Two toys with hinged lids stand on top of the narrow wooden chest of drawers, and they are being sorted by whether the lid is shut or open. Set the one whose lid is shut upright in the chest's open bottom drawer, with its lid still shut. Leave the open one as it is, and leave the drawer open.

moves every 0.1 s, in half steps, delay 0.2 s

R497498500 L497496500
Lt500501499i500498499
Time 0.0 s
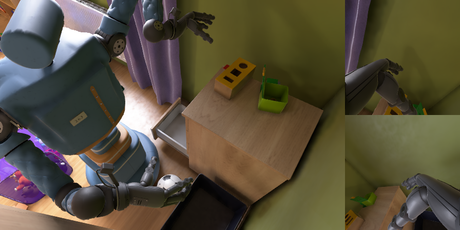C557 R493641297545548576583509445096t517487622i529606624m506607625r482607621e403677288 L529617420590543491490500400096t517513622i529394624m506393625r482393621e472573469

Lt500508497i501491496m500495498r500498499
Lt500515492i502484491m500490494r499492495
Lt500519489i502479486m500482488r498485490
Lt500516488i502483487m500482486r498483488
hold
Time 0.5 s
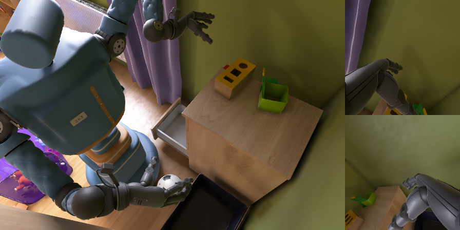C557 R493642297545548576583510445096t517487622i529606624m506607625r482607621e403677288 L529617420590543491490500400096t517524617i530384619m506386621r481388618e472573469

Lt500505495i501496494m500493494r499492494
Lr499494495
hold
L497498500498500499500r500498498
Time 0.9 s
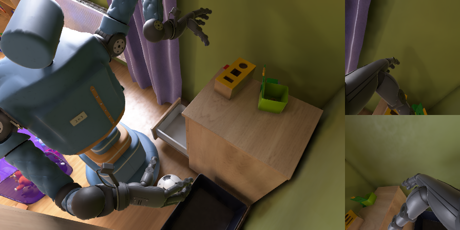C557 R493642297545548576583510445096t517487622i529606624m506607625r482607621e403677288 L529617420590543491490500400096t517537607i532371607m506370608r480372607e472573469

L500498500494498498500
L504500501486496498500
L507500501477496496500
L511500502466494494500
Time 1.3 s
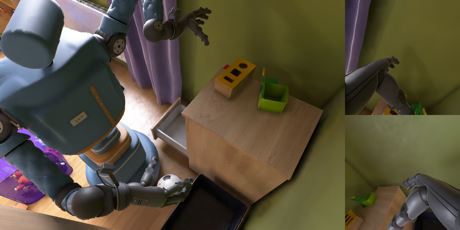C557 R493642297545548576583510445096t517487622i529606624m506607625r482607621e403677288 L530617420590542491491497400096t517537606i532371606m506369607r479369604e472574469

L517502504456490493500
L522504506447484491500
L525506508440482490500
L528510511434478490500
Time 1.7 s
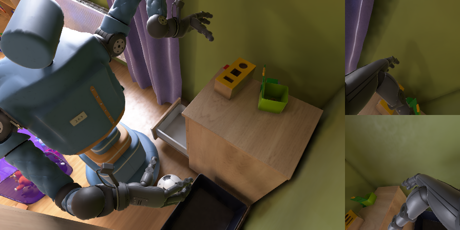C557 R493642297545548576583510445096t517487622i529606624m506607625r482607621e403677288 L534618421593534486497469405096t517537606i532371606m506369607r479369604e475581475

L531512513426472491500
L534516516420468491500
L534522519415462495500e522580532
L534528522412458498500e520586528
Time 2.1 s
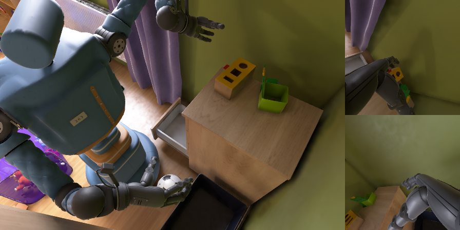C557 R493642297545548576583510445096t517487622i529606624m506607625r482607621e403677288 L541620423597520490509425435096t517537606i532371606m506369607r479369604e479594483

L536536523409454501500e516590524
L534542525408448502500e511590520
L533548523408444508500e511596515
L530554521407442512500
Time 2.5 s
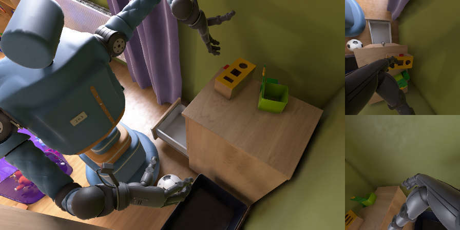C557 R493642297545548576583510445096t517487622i529606624m506607625r482607621e403678288 L550628429598519510519402502096t517537606i532371606m506369607r479369604e482615489

L528562519409442516500
L525562514412442519500
L522566508415440524500
L520568504418442527500
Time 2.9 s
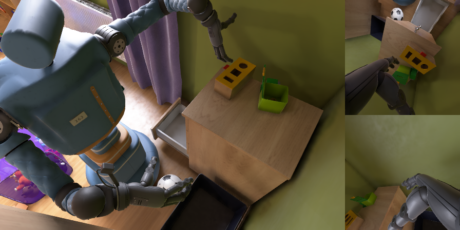C557 R493642297545548576583510445096t517487622i529606624m506607625r482607621e403677288 L557642434585544530511431571096t517537606i532371606m506369607r479369604e483637490

L517566502423444528500
L513566498428448531500
L511562494433452532500
L509558492440454530500
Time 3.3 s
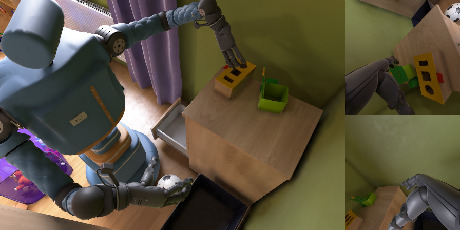C557 R493642297545548576583510445096t517487622i529606624m506607625r482607621e403677288 L561659435558578524481484597096t517537606i532371606m506369607r479369604e480657487

L505552491445458529500
L504548490452464527500
L504540490459470523500
L502532491467476519500
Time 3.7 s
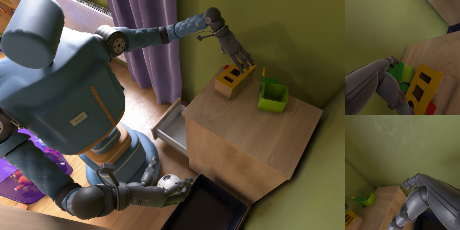C557 R493642297545548576583510445096t517487622i529606624m506607625r482607621e403677288 L562673432533594500449518584096t517537606i532371606m506369607r479369604e477671481

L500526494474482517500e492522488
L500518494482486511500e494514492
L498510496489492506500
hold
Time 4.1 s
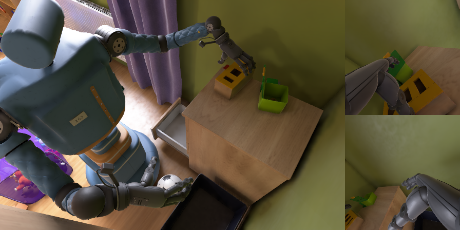C557 R493642297545548576583510445096t517487622i529606624m506607625r482607621e403677288 L563680430520596482433527569096t517537606i532371606m506369607r479369604e474677478

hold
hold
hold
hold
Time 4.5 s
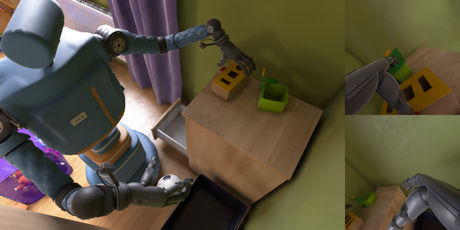C557 R493642297545548576583510445096t517487622i529606624m506607625r482607621e403677288 L563681429519596479431528566096t517537606i532371606m506369607r479369604e474678478

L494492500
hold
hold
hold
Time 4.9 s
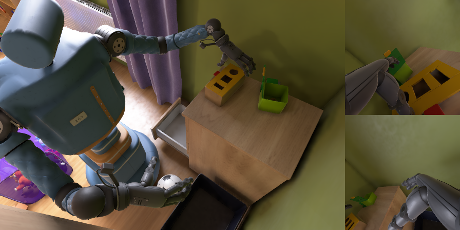C557 R493642297545548576583510445096t517487622i529606624m506607625r482607621e403677288 L562681429519596479431528566096t517537606i532371606m506369607r479369604e474677478

L479496487
L460494473500498500500
L445494463
L437496456
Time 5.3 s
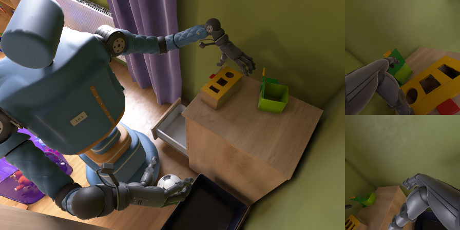C557 R493642297545548576583510445096t517487622i529606624m506607625r482607621e403677288 L560681427519596479431528566096t517537606i532371606m506369607r479369604e472679478

L434504454e476540476
L440514456e474552459
L461536469e471558448
L482556484500500500500e467558440
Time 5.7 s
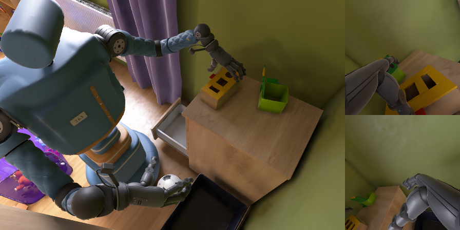C557 R493642297545548576583510445096t517487622i529606624m506607625r482607621e403677288 L547681418520596479430528565096t517537606i532371606m506369607r479369604e466688474

L492556493e471546445
L497542497e481526467
L498520499
hold
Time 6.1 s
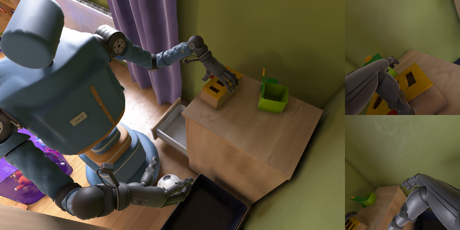C557 R493642297545548576583510445096t517487622i529606624m506607625r482607621e403677288 L543693415520596479430529565096t517537606i532370606m506369607r479369604e459697463

hold
Lt500498502i500502503m500503503r500503503
Lt500495504i499505505m500505505r501505505
Lt500495503m500505504r501505505
L497498500t500496502i499505504m500506504r501506505
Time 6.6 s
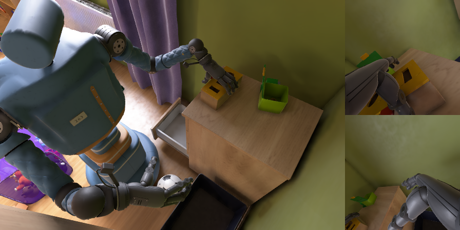C557 R493642297545548576583510445096t517487622i529606624m506607625r482607621e403677288 L544694415520596479430528565096t517536607i532371607m506370609r480371606e459698463

Lt500497504i499505504m500505504r501507505
Lt500496505i499505504m500505504r501507504
Lt500495505i499505504m500504504r501506504
Lt500496503i499505504m500505504r501505503
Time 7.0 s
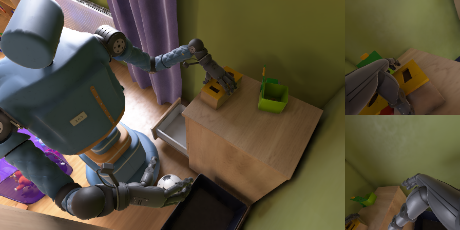C557 R493642297545548576583510445096t517487622i529606624m506607625r482607621e403677288 L543695415520596479430528565096t517530612i531378613m506377615r481379612e459698463

Lt500497502i499505504m500505504r500504503
Lt500498501i499506504m500506504r500504503
Lt500498500i499507504m500506503r500504503
Lt500498500i499507504m500506503r501505503
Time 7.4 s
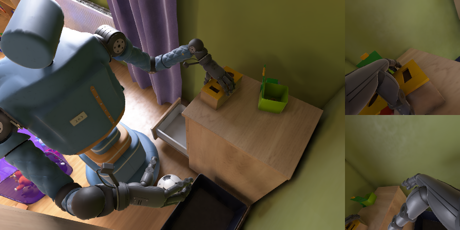C557 R493642297545548576583510445096t517487622i529606624m506607625r482607621e403677288 L543695415520596479430528565096t517525616i530384618m506383620r481385616e459698463

Lt500497501i500503502m500506503r501506503
Lt500495502i500501500m500505502r501506502
L497498500m500505501r500501500
Lt500496502m500505501
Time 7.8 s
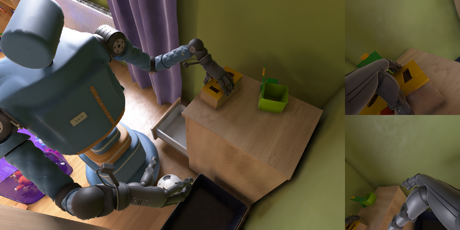C557 R493642297545548576583510445096t517487622i529606624m506607625r482607621e403677288 L544694415520596479430529565096t517522617i530387621m506391624r482391620e459698463

Lt500495503i500501500m500505501r500499500
Lm500501500r500499500
Lt500495502
Lt500492502i500504501m500503500r500501500
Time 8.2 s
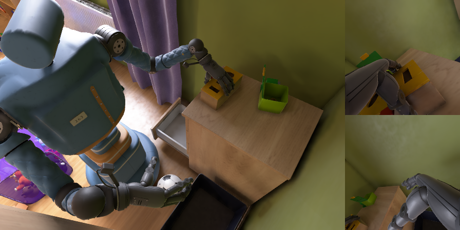C557 R493642297545548576583510445096t517487622i529606624m506607625r482607621e403677288 L544695415520596479430529565096t517517620i530389621m506395624r482390620e459698463

Lt500479504i499512504m500509501r500504501
Lt500466503i499520505m500514501r500505502
Lt500463503i499521505m500515501r500505501
Li499520505r500505501
Li499520504
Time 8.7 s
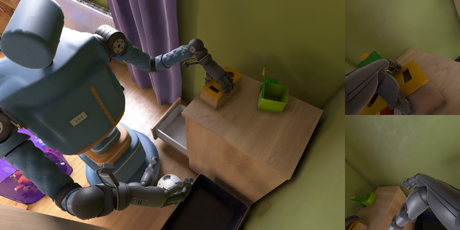C557 R493642297545548576583510445096t517487622i529606624m506607625r482607621e403677288 L544695415519596479430528565096t517510622i529392621m506396624r482392620e459698463

Lt502464502i499520504r500509502
Li499520504m500515501r500504501
L497496500i499519504r500509502
L496486499
L493474502t502466502i499521505r500503501
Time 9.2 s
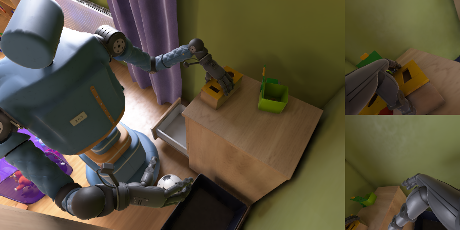C557 R493642297545548576583510445096t517487622i529606624m506607625r482607621e403677288 L544694415519596480430528566096t517510622i529392621m506395624r482392620e459697463

L483464514498498499500i499521505r500509503e505502491
L471460528500496497500e496510483
L459462538501496498500e484508497
L450464549501496498500
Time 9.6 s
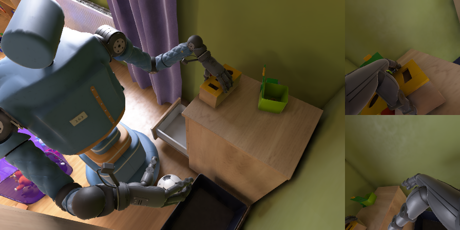C557 R493642297545548576583510445096t517487622i529606624m506607625r482607621e403678288 L540689418519596479429528564096t519510622i529391621m506395624r482393620e459698462

L439474558500494500500t499466502i499521505r500507502
L429484563500492500500
L424496566501492498500
L422510565501492498500
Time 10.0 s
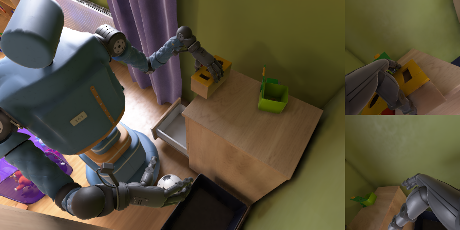C557 R493642297545548576583510445096t517487622i529606624m506607625r482607621e403677288 L528685430520596480426529561096t519510622i529391621m506395624r482393621e450700465

L428534559503494500500t498466502i499521505m500516501
L437556548t497466502i499521505e399514489
L450574536i499521505e396508489
L461586527t498467502i499521505
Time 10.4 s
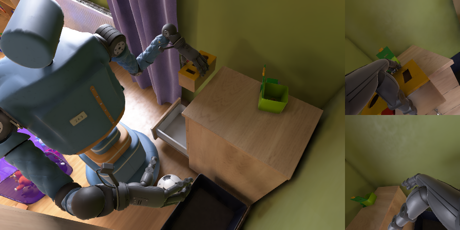C557 R493642297545548576583510445096t517487622i529606624m506607625r482607621e403677288 L513693442522596481424529558096t518510622i529391621m506395625r482393621e429703464

L467592519502502501500i499521505r500505502
L474594515i499521505
L477594512500504500500i499521505r500506502
L477594509i499521505r500508502
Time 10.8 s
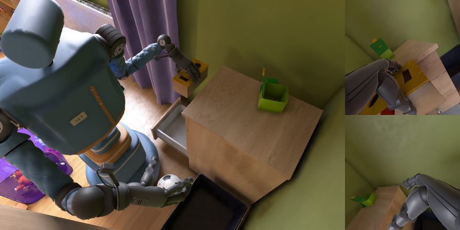C557 R493642297545548576583510445096t517487622i529606624m506607625r482607621e403677288 L506714447521596481424528559096t517510622i529391621m506395625r482392621e412704458

L479594506501502498500i499521505r500508502e463494484
L480594504501502498500i499521505r500508502e463484515
L482596503i499521505r500507502e467476538
L483596501i499521505r500507502e479476543
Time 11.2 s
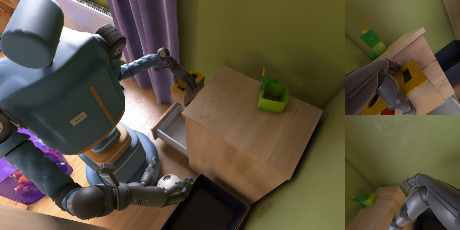C557 R493642297545548576583510445096t517487622i529606624m506607625r482607621e403677288 L502736448521596480425529560096t517510622i529391621m506395625r482392621e403703456

L484594500501502498500i499521504r500507502e493478542
L484594497i499521504r500507502e504482541
L485594495i499521504r500507502e515488534
L485596495503498500500i500521505r500507502e523496525
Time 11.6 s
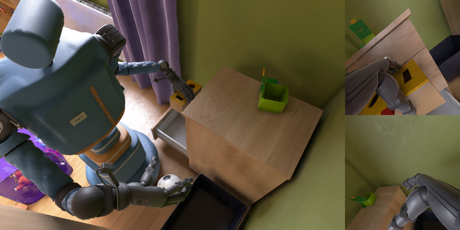C557 R493641297545548576583509445096t517487622i529606624m506607625r482607621e403677288 L499758448521596480426529561096t517510622i529392621m506395625r482392621e401698464

L487590494501496498500t499468502i500521505r500507502e531502516
L487584494i500521505r500507502e534508506
L490574494501498498500i500521505m500517501r500507502e534512498
L493564496503496500500i500521505r500507502e530518484
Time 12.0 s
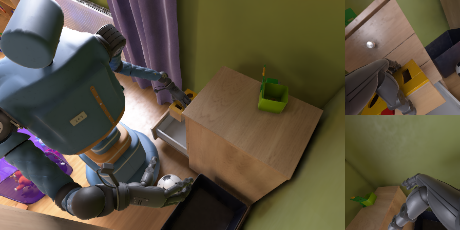C557 R493642297545548576583510445096t517487622i529606624m506607625r482607621e403677288 L496780447521596480425529559096t517510622i529392621m506395625r482392621e408699468

L493550496i500521505r500507502e525520474
L494538495501498498500i500521505r500507502e521518473
L495518496501498498500i500521505r500507502
Lt500468503i500521505r500507502
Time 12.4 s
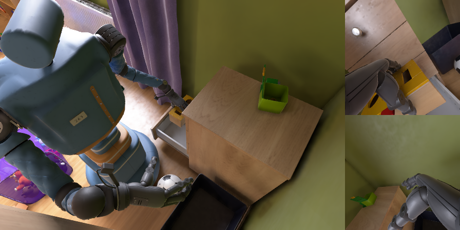C557 R493642297545548576583510445096t517487622i529606624m506607625r482607621e403677288 L495793446521596481424529558096t517510622i529391621m506395625r482392621e414703463

Li500521505r500507502
Li500521505r500507502
Li500520505m500516501r499507502
Li500520504r499506502
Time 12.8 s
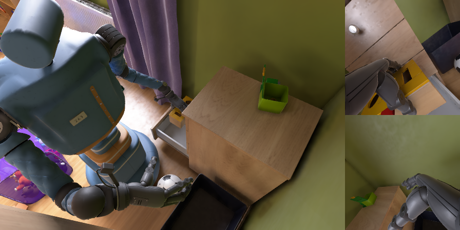C557 R493642297545548576583510445096t517487622i529606624m506607625r482607621e403677288 L495794446522596481423528557096t517511622i529392622m506396625r482393621e414703462

L500496500i500520504r499506502
Lt500467503i500520504r499506501
Li500519504r499506501
L499494502i500519504r499506501
Li500519504r499506502
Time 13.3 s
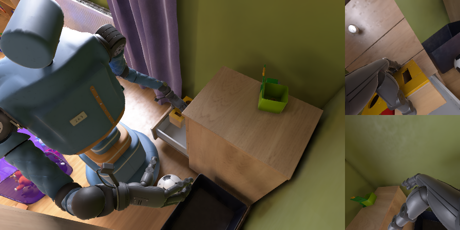C557 R493642297545548576583510445096t517487622i529606624m506607625r482607621e403677288 L495794446521596481423528557096t517511622i529393622m506396625r482393621e414703462

Li500520504r499506502
R497498500 L499496502i500520504r499506502
R497506500e500508497 L499502502i500519504r499506501e502504510
R498516499e502520494 L497512500i500519504r499506501e502510515
R497526497e504530493 L497522500i500519504r499506501e502518515
R497530497e505538491 L500528500t501468503i500519504r499506502e505524512
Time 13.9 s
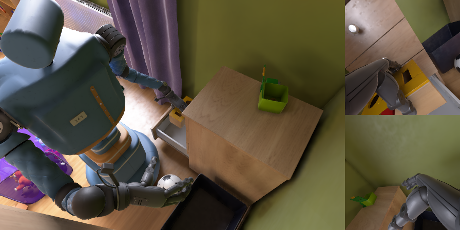C557 R493643297545548576583510445096t517487622i529606624m506607625r482607621e403680288 L495795446522596481423528557096t517511622i529393622m506396625r482393621e415704464

R498538499e505544491 L497534500i500519504r499506502e508530509
R497546500e502550491 L496542502503500500500i500519504r499506502e510534504
R497550500e499552492 L499546502503500500500i500520505r499505501e514536499
R497544500502500501500e504548493 L500540500i500520505r499505501e511536499
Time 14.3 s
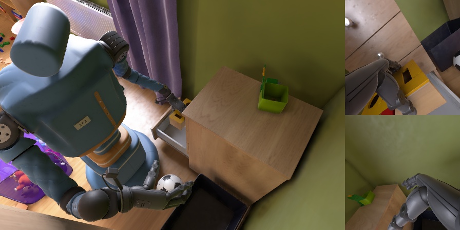C557 R493652297545548576583510445096t517487622i529606624m506607625r482607621e403689286 L495804446521596482423528558096t518511622i529393622m506396625r482393621e417711465

R497538500e508544491 L497534500i500520505r499505501e506534502
R497536497e508544491 L497532500t499468503i500520504r499506501e503532503
R497536495e508544488 L497530500i500520504r499506501e503532503
R496498499 L496496502i500520504r499506501e503502497
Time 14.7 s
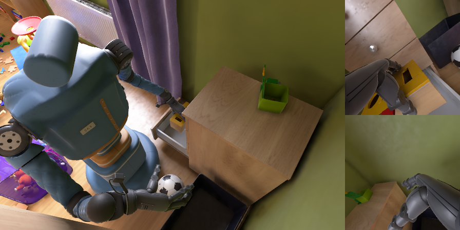C557 R494661297544548576583511445096t517487622i529606624m506607625r482607621e404698285 L495813446521596482423528558096t518511622i529392622m506396625r482393621e418717465

Li500520504r499506502e503506497
Li500520504r499506502
Li500520504r499506502
Li500519504r499506501
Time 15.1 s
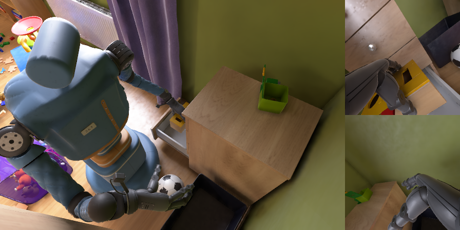C557 R494661297544548576583510445096t517487622i529606623m506607625r482607621e404698285 L495813446521596482423528558096t517511622i529393622m506396625r482393621e418717465

R500500503 Li500519504r499506501
R510498516e499492492 Li500519504r498506501
R522498532e500486484 Li500520504r499506502
R497498497500500500500 Li501520504r499506502
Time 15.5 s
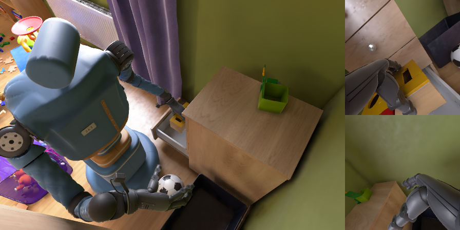C557 R495662299544547576583511446096t517487622i529606623m506607625r482607621e404698285 L495813446521596482423528558096t517511622i529393622m506396625r482394621e418717465

Li501519504r498506502
Li501519504r498506501
Li501519504r498506501
Li501519504r498506501
Li501519504r498506502
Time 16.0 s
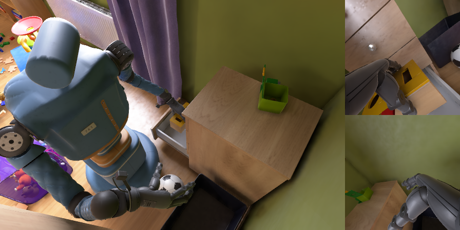C557 R495661299544547576583511446096t517487622i529606623m506607625r482607621e404698285 L495813446521596482423528558096t517511622i529393622m506396625r482394621e418717465

R496504502 Li501520504r498506502
R496522510502498504500 Lt499469503i501520504r498506502
R495552524505496510500 Li501519504r498506501
R492580546508492515500e476536519 Li501519504r498506501
R485606563511488520500e466544524 Li501519504r498506501
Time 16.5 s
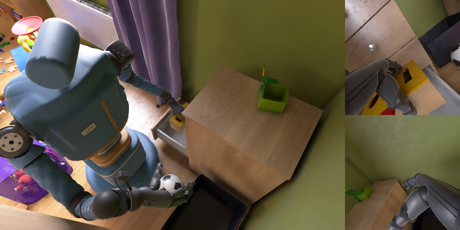C557 R494667302541548578583515447096t517487622i529606623m506607625r482607621e403700287 L495813446521596482423528558096t517511622i529393622m506396625r482393621e418717465

R476626577513486525500e456552533 Li501519504r498506502
R461638593516484527500e446556541 Li501519504r498506502
R447644607519484530500e439556545 Li501519504r498506502
R433642619521482531500e435554550 Li501519504r498506501
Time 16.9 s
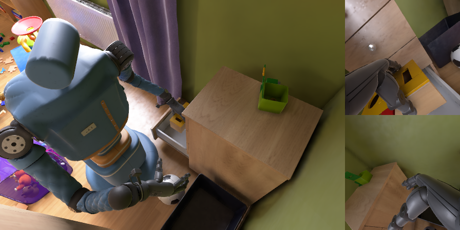C557 R489694319524545586584535458096t517487622i529606623m506607625r482607621e393712293 L495813446521596482423528558096t517511622i529393622m506396625r482393621e418717465

R422630626521482531500e433546553 Li501519504r498506501
R412614625522482530500e431540552 Li501519504r498506501
R409596620522482527500e434532549 Li501519504m500516501r498506502
R413576610520484526500e442524545 Li501520504r498506502
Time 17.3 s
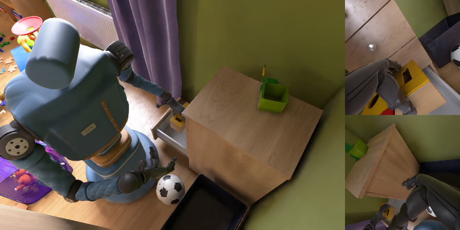C557 R472723346503534594577559476096t517487622i529606623m506607625r482607621e378722305 L495813446521596482423528558096t517511622i529393622m506396625r482394621e418717465

R421554593517488520500e452516537 Li501520504r498506502
R436536574514490515500 Li501519504r498506501
R454520550509492511500 Li501519504r498505501
R476508524505496507500 Li501519505r498505501
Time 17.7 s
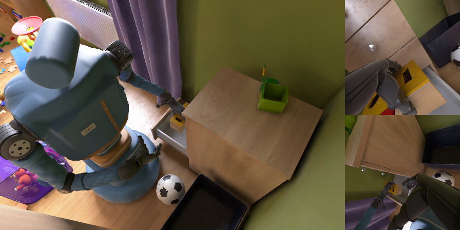C557 R455736367489520597568573493096t517487622i529606623m506607625r482607621e366727314 L495813446521596482423528558096t517511622i529393622m506397625r482393621e418717465

Li501519505r498506502
R497498500 Li501520505r498506502
Lt499470503i501521504r498506502
Li501521504r498505501
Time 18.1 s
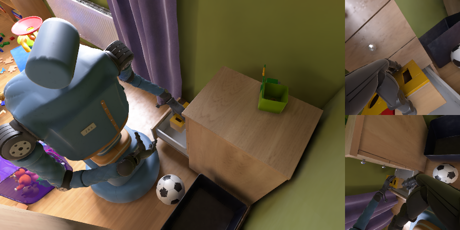C557 R452737371487518598566575495096t517487622i529606623m506607625r482607621e364727315 L495813446521596482423528558096t517511622i529392622m506396625r482393621e418717465

Li501520504r497505501
Li501520504r497505501
R498496499 Li501520504r497506501
Li501520504r497506501
Li501520504r497506502
Li501520504r497506502
Li502520504r497506502
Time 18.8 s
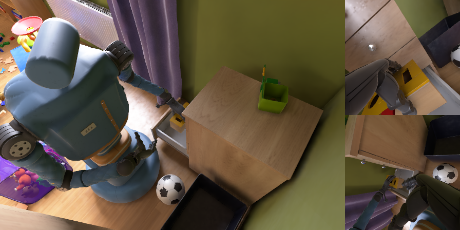C557 R452737371487518598566575495096t517487622i529606623m506607625r482607621e364727315 L495813446521596482423528558096t517511622i529393622m506397625r482394621e418717465

Li502520504r497505501
R498502499 L497498500i502520504r497505501
R498510499e502514494 L497508500i502520504r497505501e504506511
R497522500e502528491 L497520500i502520504r497506502e507514517
R497534500e501538493 L496530502i502520504r497506502e508524512
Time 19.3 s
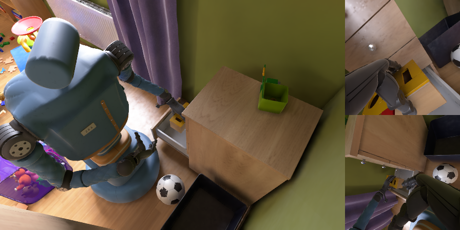C557 R452738371487518598566575495096t517487622i529606623m506607625r482607621e365728315 L495813446521596482423528558096t517511622i529393622m506396625r482393621e419718466

R497540500e501540496 L499536502i502520504r497506501e512530505
R497548500502500501500e500542494 L499546502503500500500i502520504r497505501e517536499
R497544500e501542496 L499542502i502520504r497505501e513536498
R498538499e502542494 L497534500i502520504r497506502e506534500
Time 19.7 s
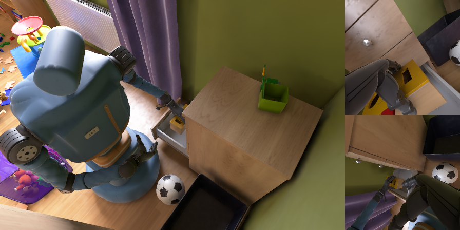C557 R452747371487518598566575495096t517487622i529606623m506607625r482607621e365737314 L494822447521596482423527558096t517511622i529393622m506397625r482393621e422724467

R497536500e502542494 L497532500i502520504r497506502e506532500
R497538500e501542496 L497534500i502520504r497506502e508534499
R498540499e503542497 L499536502i502520504r497505501e510534498
R498536499e503542497 L499534502i502520504r497505501e507534498
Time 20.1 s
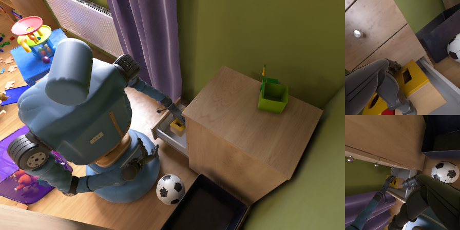C557 R451756371487517598565576496096t517487622i529606623m506607625r482607621e365746313 L494832447521596483423527558096t517511622i529393622m506397625r482393621e424732466

R497536500e504542495 L500534500500500500500i502520504r497505501e508534497
R497536500e504542495 L500532500i502520504r497506501e507532498
R497538500e503542497 L500534500i502520504r497506501e507534498
R497538500e503542497 L499534502i502520504r497506501e508534497
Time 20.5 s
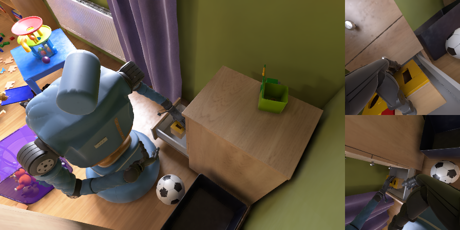C557 R451765371487517598565576496096t517487622i529606623m506607625r482607621e365755312 L494841447520596483423526558096t517511622i529393622m506396625r482393621e426739465

R497536500e504542495 L497532500i502520504r497506502e507532498
R500536500e504542495 L499534502i502520504r497506502e508532497
R498536499e503542497 L500534500i502520504r497506502e508534497
R498536499e503542497 L500534500i502520504r497506501e508534497
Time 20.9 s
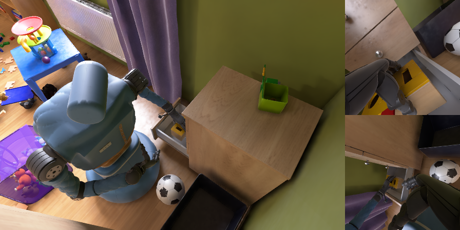C557 R451774371487517598565576496096t517487622i529606623m506607625r482607621e365764311 L494849447520596483423527558096t517511622i529393622m506397625r482393621e428747464

R497536500e503542497 L498532499i502520504r497506501e508534497
R499538502e503542497 L498534499i502520504r497506501e511534496
R498534499e503540497 L501532498i502520504r497506502e510532498
R498528499500500497500e504540498 L503526500i502520504r497506502e507528501
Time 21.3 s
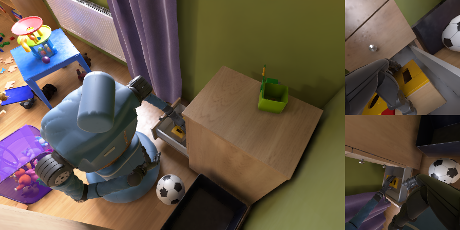C557 R451783371487517598565576496096t517487622i529606623m506607625r482607621e365774311 L494858447520596483423526558096t517511622i529393622m506397625r482394621e430755464

R497518500e504532498 L501514498500500497500i502520504r497506502e505518504
R499506502e504516498 L501504498i502520504r496506501e506508505
Re504504498 L501496498i502520504r496506501
Li502520504r496506501
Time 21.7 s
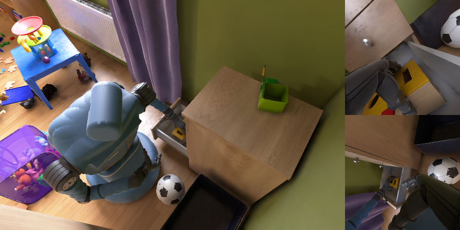C557 R451788371487517598566575495096t517487622i529606623m506607625r482607621e365780310 L495864446521596482423527558096t517511622i529393622m506397625r482393621e432759464

Li502520504r496506502
Li502520504r496506502
Li502520504r496506502
L499498502i502520504r496506501
L500502500i503520504r496506501
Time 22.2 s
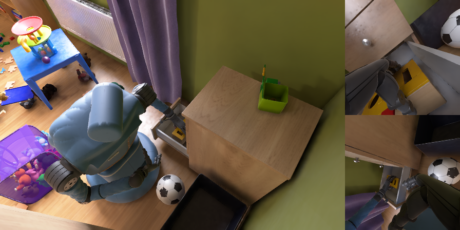C557 R452788371487517598566575495096t517487622i529606623m506607625r482607621e366780310 L495864446521596482423527558096t517511622i529393622m506397625r482393621e432759464

L500504500i503520504r496506501
L498506499i503520504r496506502
L497506500i503520504m499517501r496506502
L500506500i503520504r496506502
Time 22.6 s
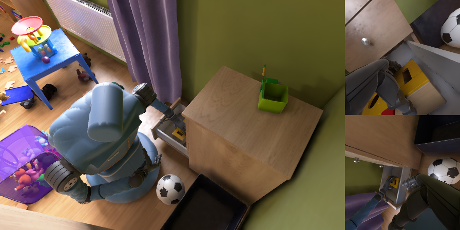C557 R452788371487517598566575495096t517487622i529606623m506607625r482607621e365780310 L495866446521596482423527558096t517511622i529393622m506397625r482394621e433760463

L500506500i503520504r496506501
L500504500i503520504r496506501
L500504500i503520504r496506501
L500506500i503520504r496507502
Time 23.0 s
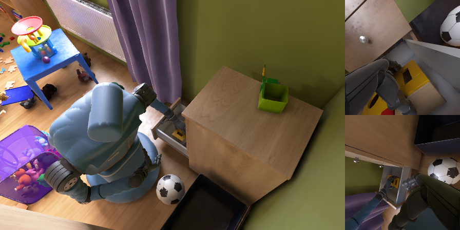C557 R452788371487517598566575495096t517487622i529606623m506607625r482607621e365780310 L495868446521596482423528558096t517511622i529393622m506397626r482393621e435762461

L500508500i503520504r496507502
L497494500t500470503i503520504r496507502
Li503520505m499517501r496507502
Li503520504m499517501r496507502
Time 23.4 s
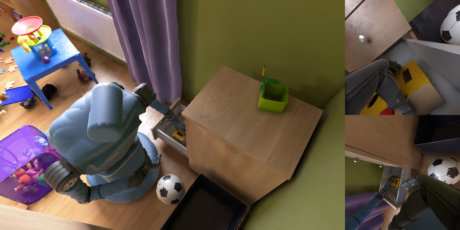C557 R451788371487517598566575495096t517487622i529606623m506607625r482607621e365780310 L496868446522596482423528558096t516511622i529393622m506396626r482393621e435762461

Li503520504m499517501r496507502
Lt501470503i503520504m499517501r496507502
Li503520504m499517501r496507502
L499498502t500485503i502510503m500508501r498503501
Lt499500500i500500501m500500501r500499500
Lt499501500i500499500m500499500
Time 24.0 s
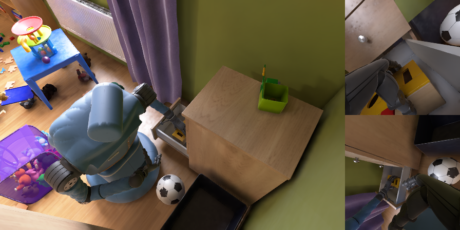C557 R452788371487517598566575495096t517487622i529606623m506607625r482607621e366780310 L495868446521596482423528558096t517511622i529393622m506397626r482393621e435762461

L500498500t499501500i500500499m500499499r500499499
Lt499500500i500499498m500498498r500498499
L500498500t500499500i500498498m500497498r500497499
Lt500506497i501490493m500490494r499492495
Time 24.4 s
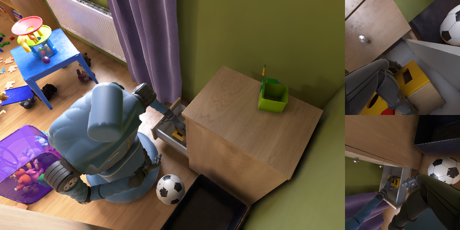C557 R451788371487517598566575495096t517487622i529606623m506607625r482607621e366780310 L495868446521596482423528558096t517516621i529390621m506394625r482391620e435762461

Lt500516492i502483489m500486492r499492495
Lt500517490i502484488m500486490r498485489
Lt501516488m500488491r499489491
Lm500489491
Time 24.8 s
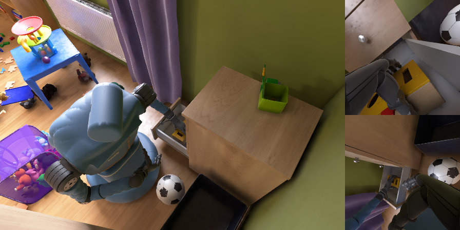C557 R452788371487517598566575495096t517487622i529606623m506607625r482607621e366780310 L495868446521596483423527558096t516526616i531377612m506382618r481383615e435762461

Lt500504495i500498499r499494494
hold
hold
L500490500
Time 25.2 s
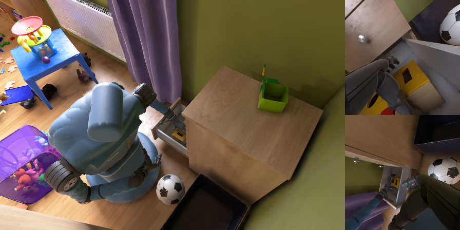C557 R452788371487517598566575495096t517487622i529606623m506607625r482607621e366780310 L495868446521596483423527558096t517537606i532370606m506370608r480371605e435762461

L500476500
L500456500
L499440502
L499424502
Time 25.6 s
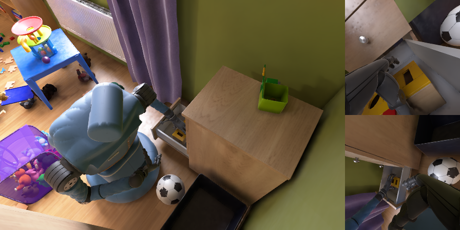C557 R452788371487517598566575495096t517487622i529606623m506607625r482607621e366780310 L495865446521596483423527558096t517537606i532370606m506369607r480369603e432759464

L500410500
L500402500
L500400500
L500406500
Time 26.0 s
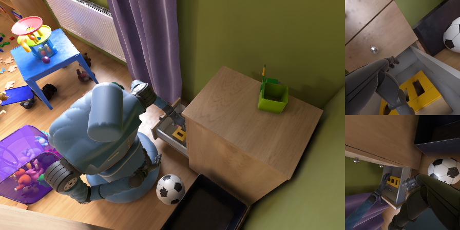C557 R451788371487517598566575496096t517487622i529606623m506607625r482607621e366780310 L495848446521596483423527558096t517537606i532370606m506369607r480369603e425744475

L498416499
L498430499
L501446498
L500466500
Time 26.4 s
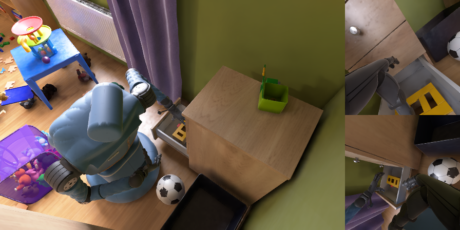C557 R451788371487517598566575496096t517487622i529606623m506607625r482607621e366780310 L495829446521596483423527558096t517537606i532370606m506369607r480369603e421729481

hold
hold
hold
hold
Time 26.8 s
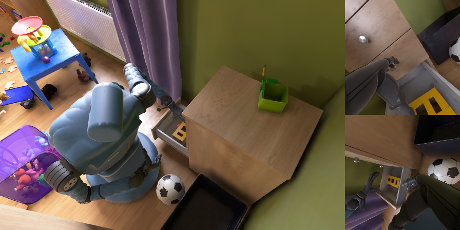C557 R451788371487517598566575495096t517487622i529606623m506607625r482607621e366780310 L495823446521596483423527558096t517537606i532370606m506369607r480369603e421726483

hold
hold
hold
hold
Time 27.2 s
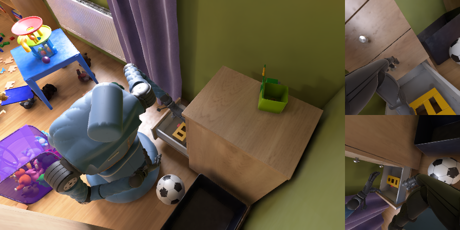C557 R452788371487517598566575495096t517487622i529606623m506607625r482607621e366780310 L495823446521596483423527558096t517537606i532370606m506369607r480369603e421726482

hold
hold
hold
hold
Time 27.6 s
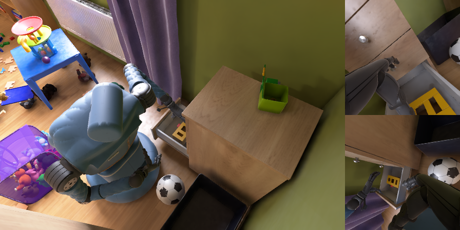C557 R452788371487517598566575495096t517487622i529606623m506607625r482607621e366780310 L495824446521596483423527558096t517537606i532370606m506369607r480369603e421726482

done
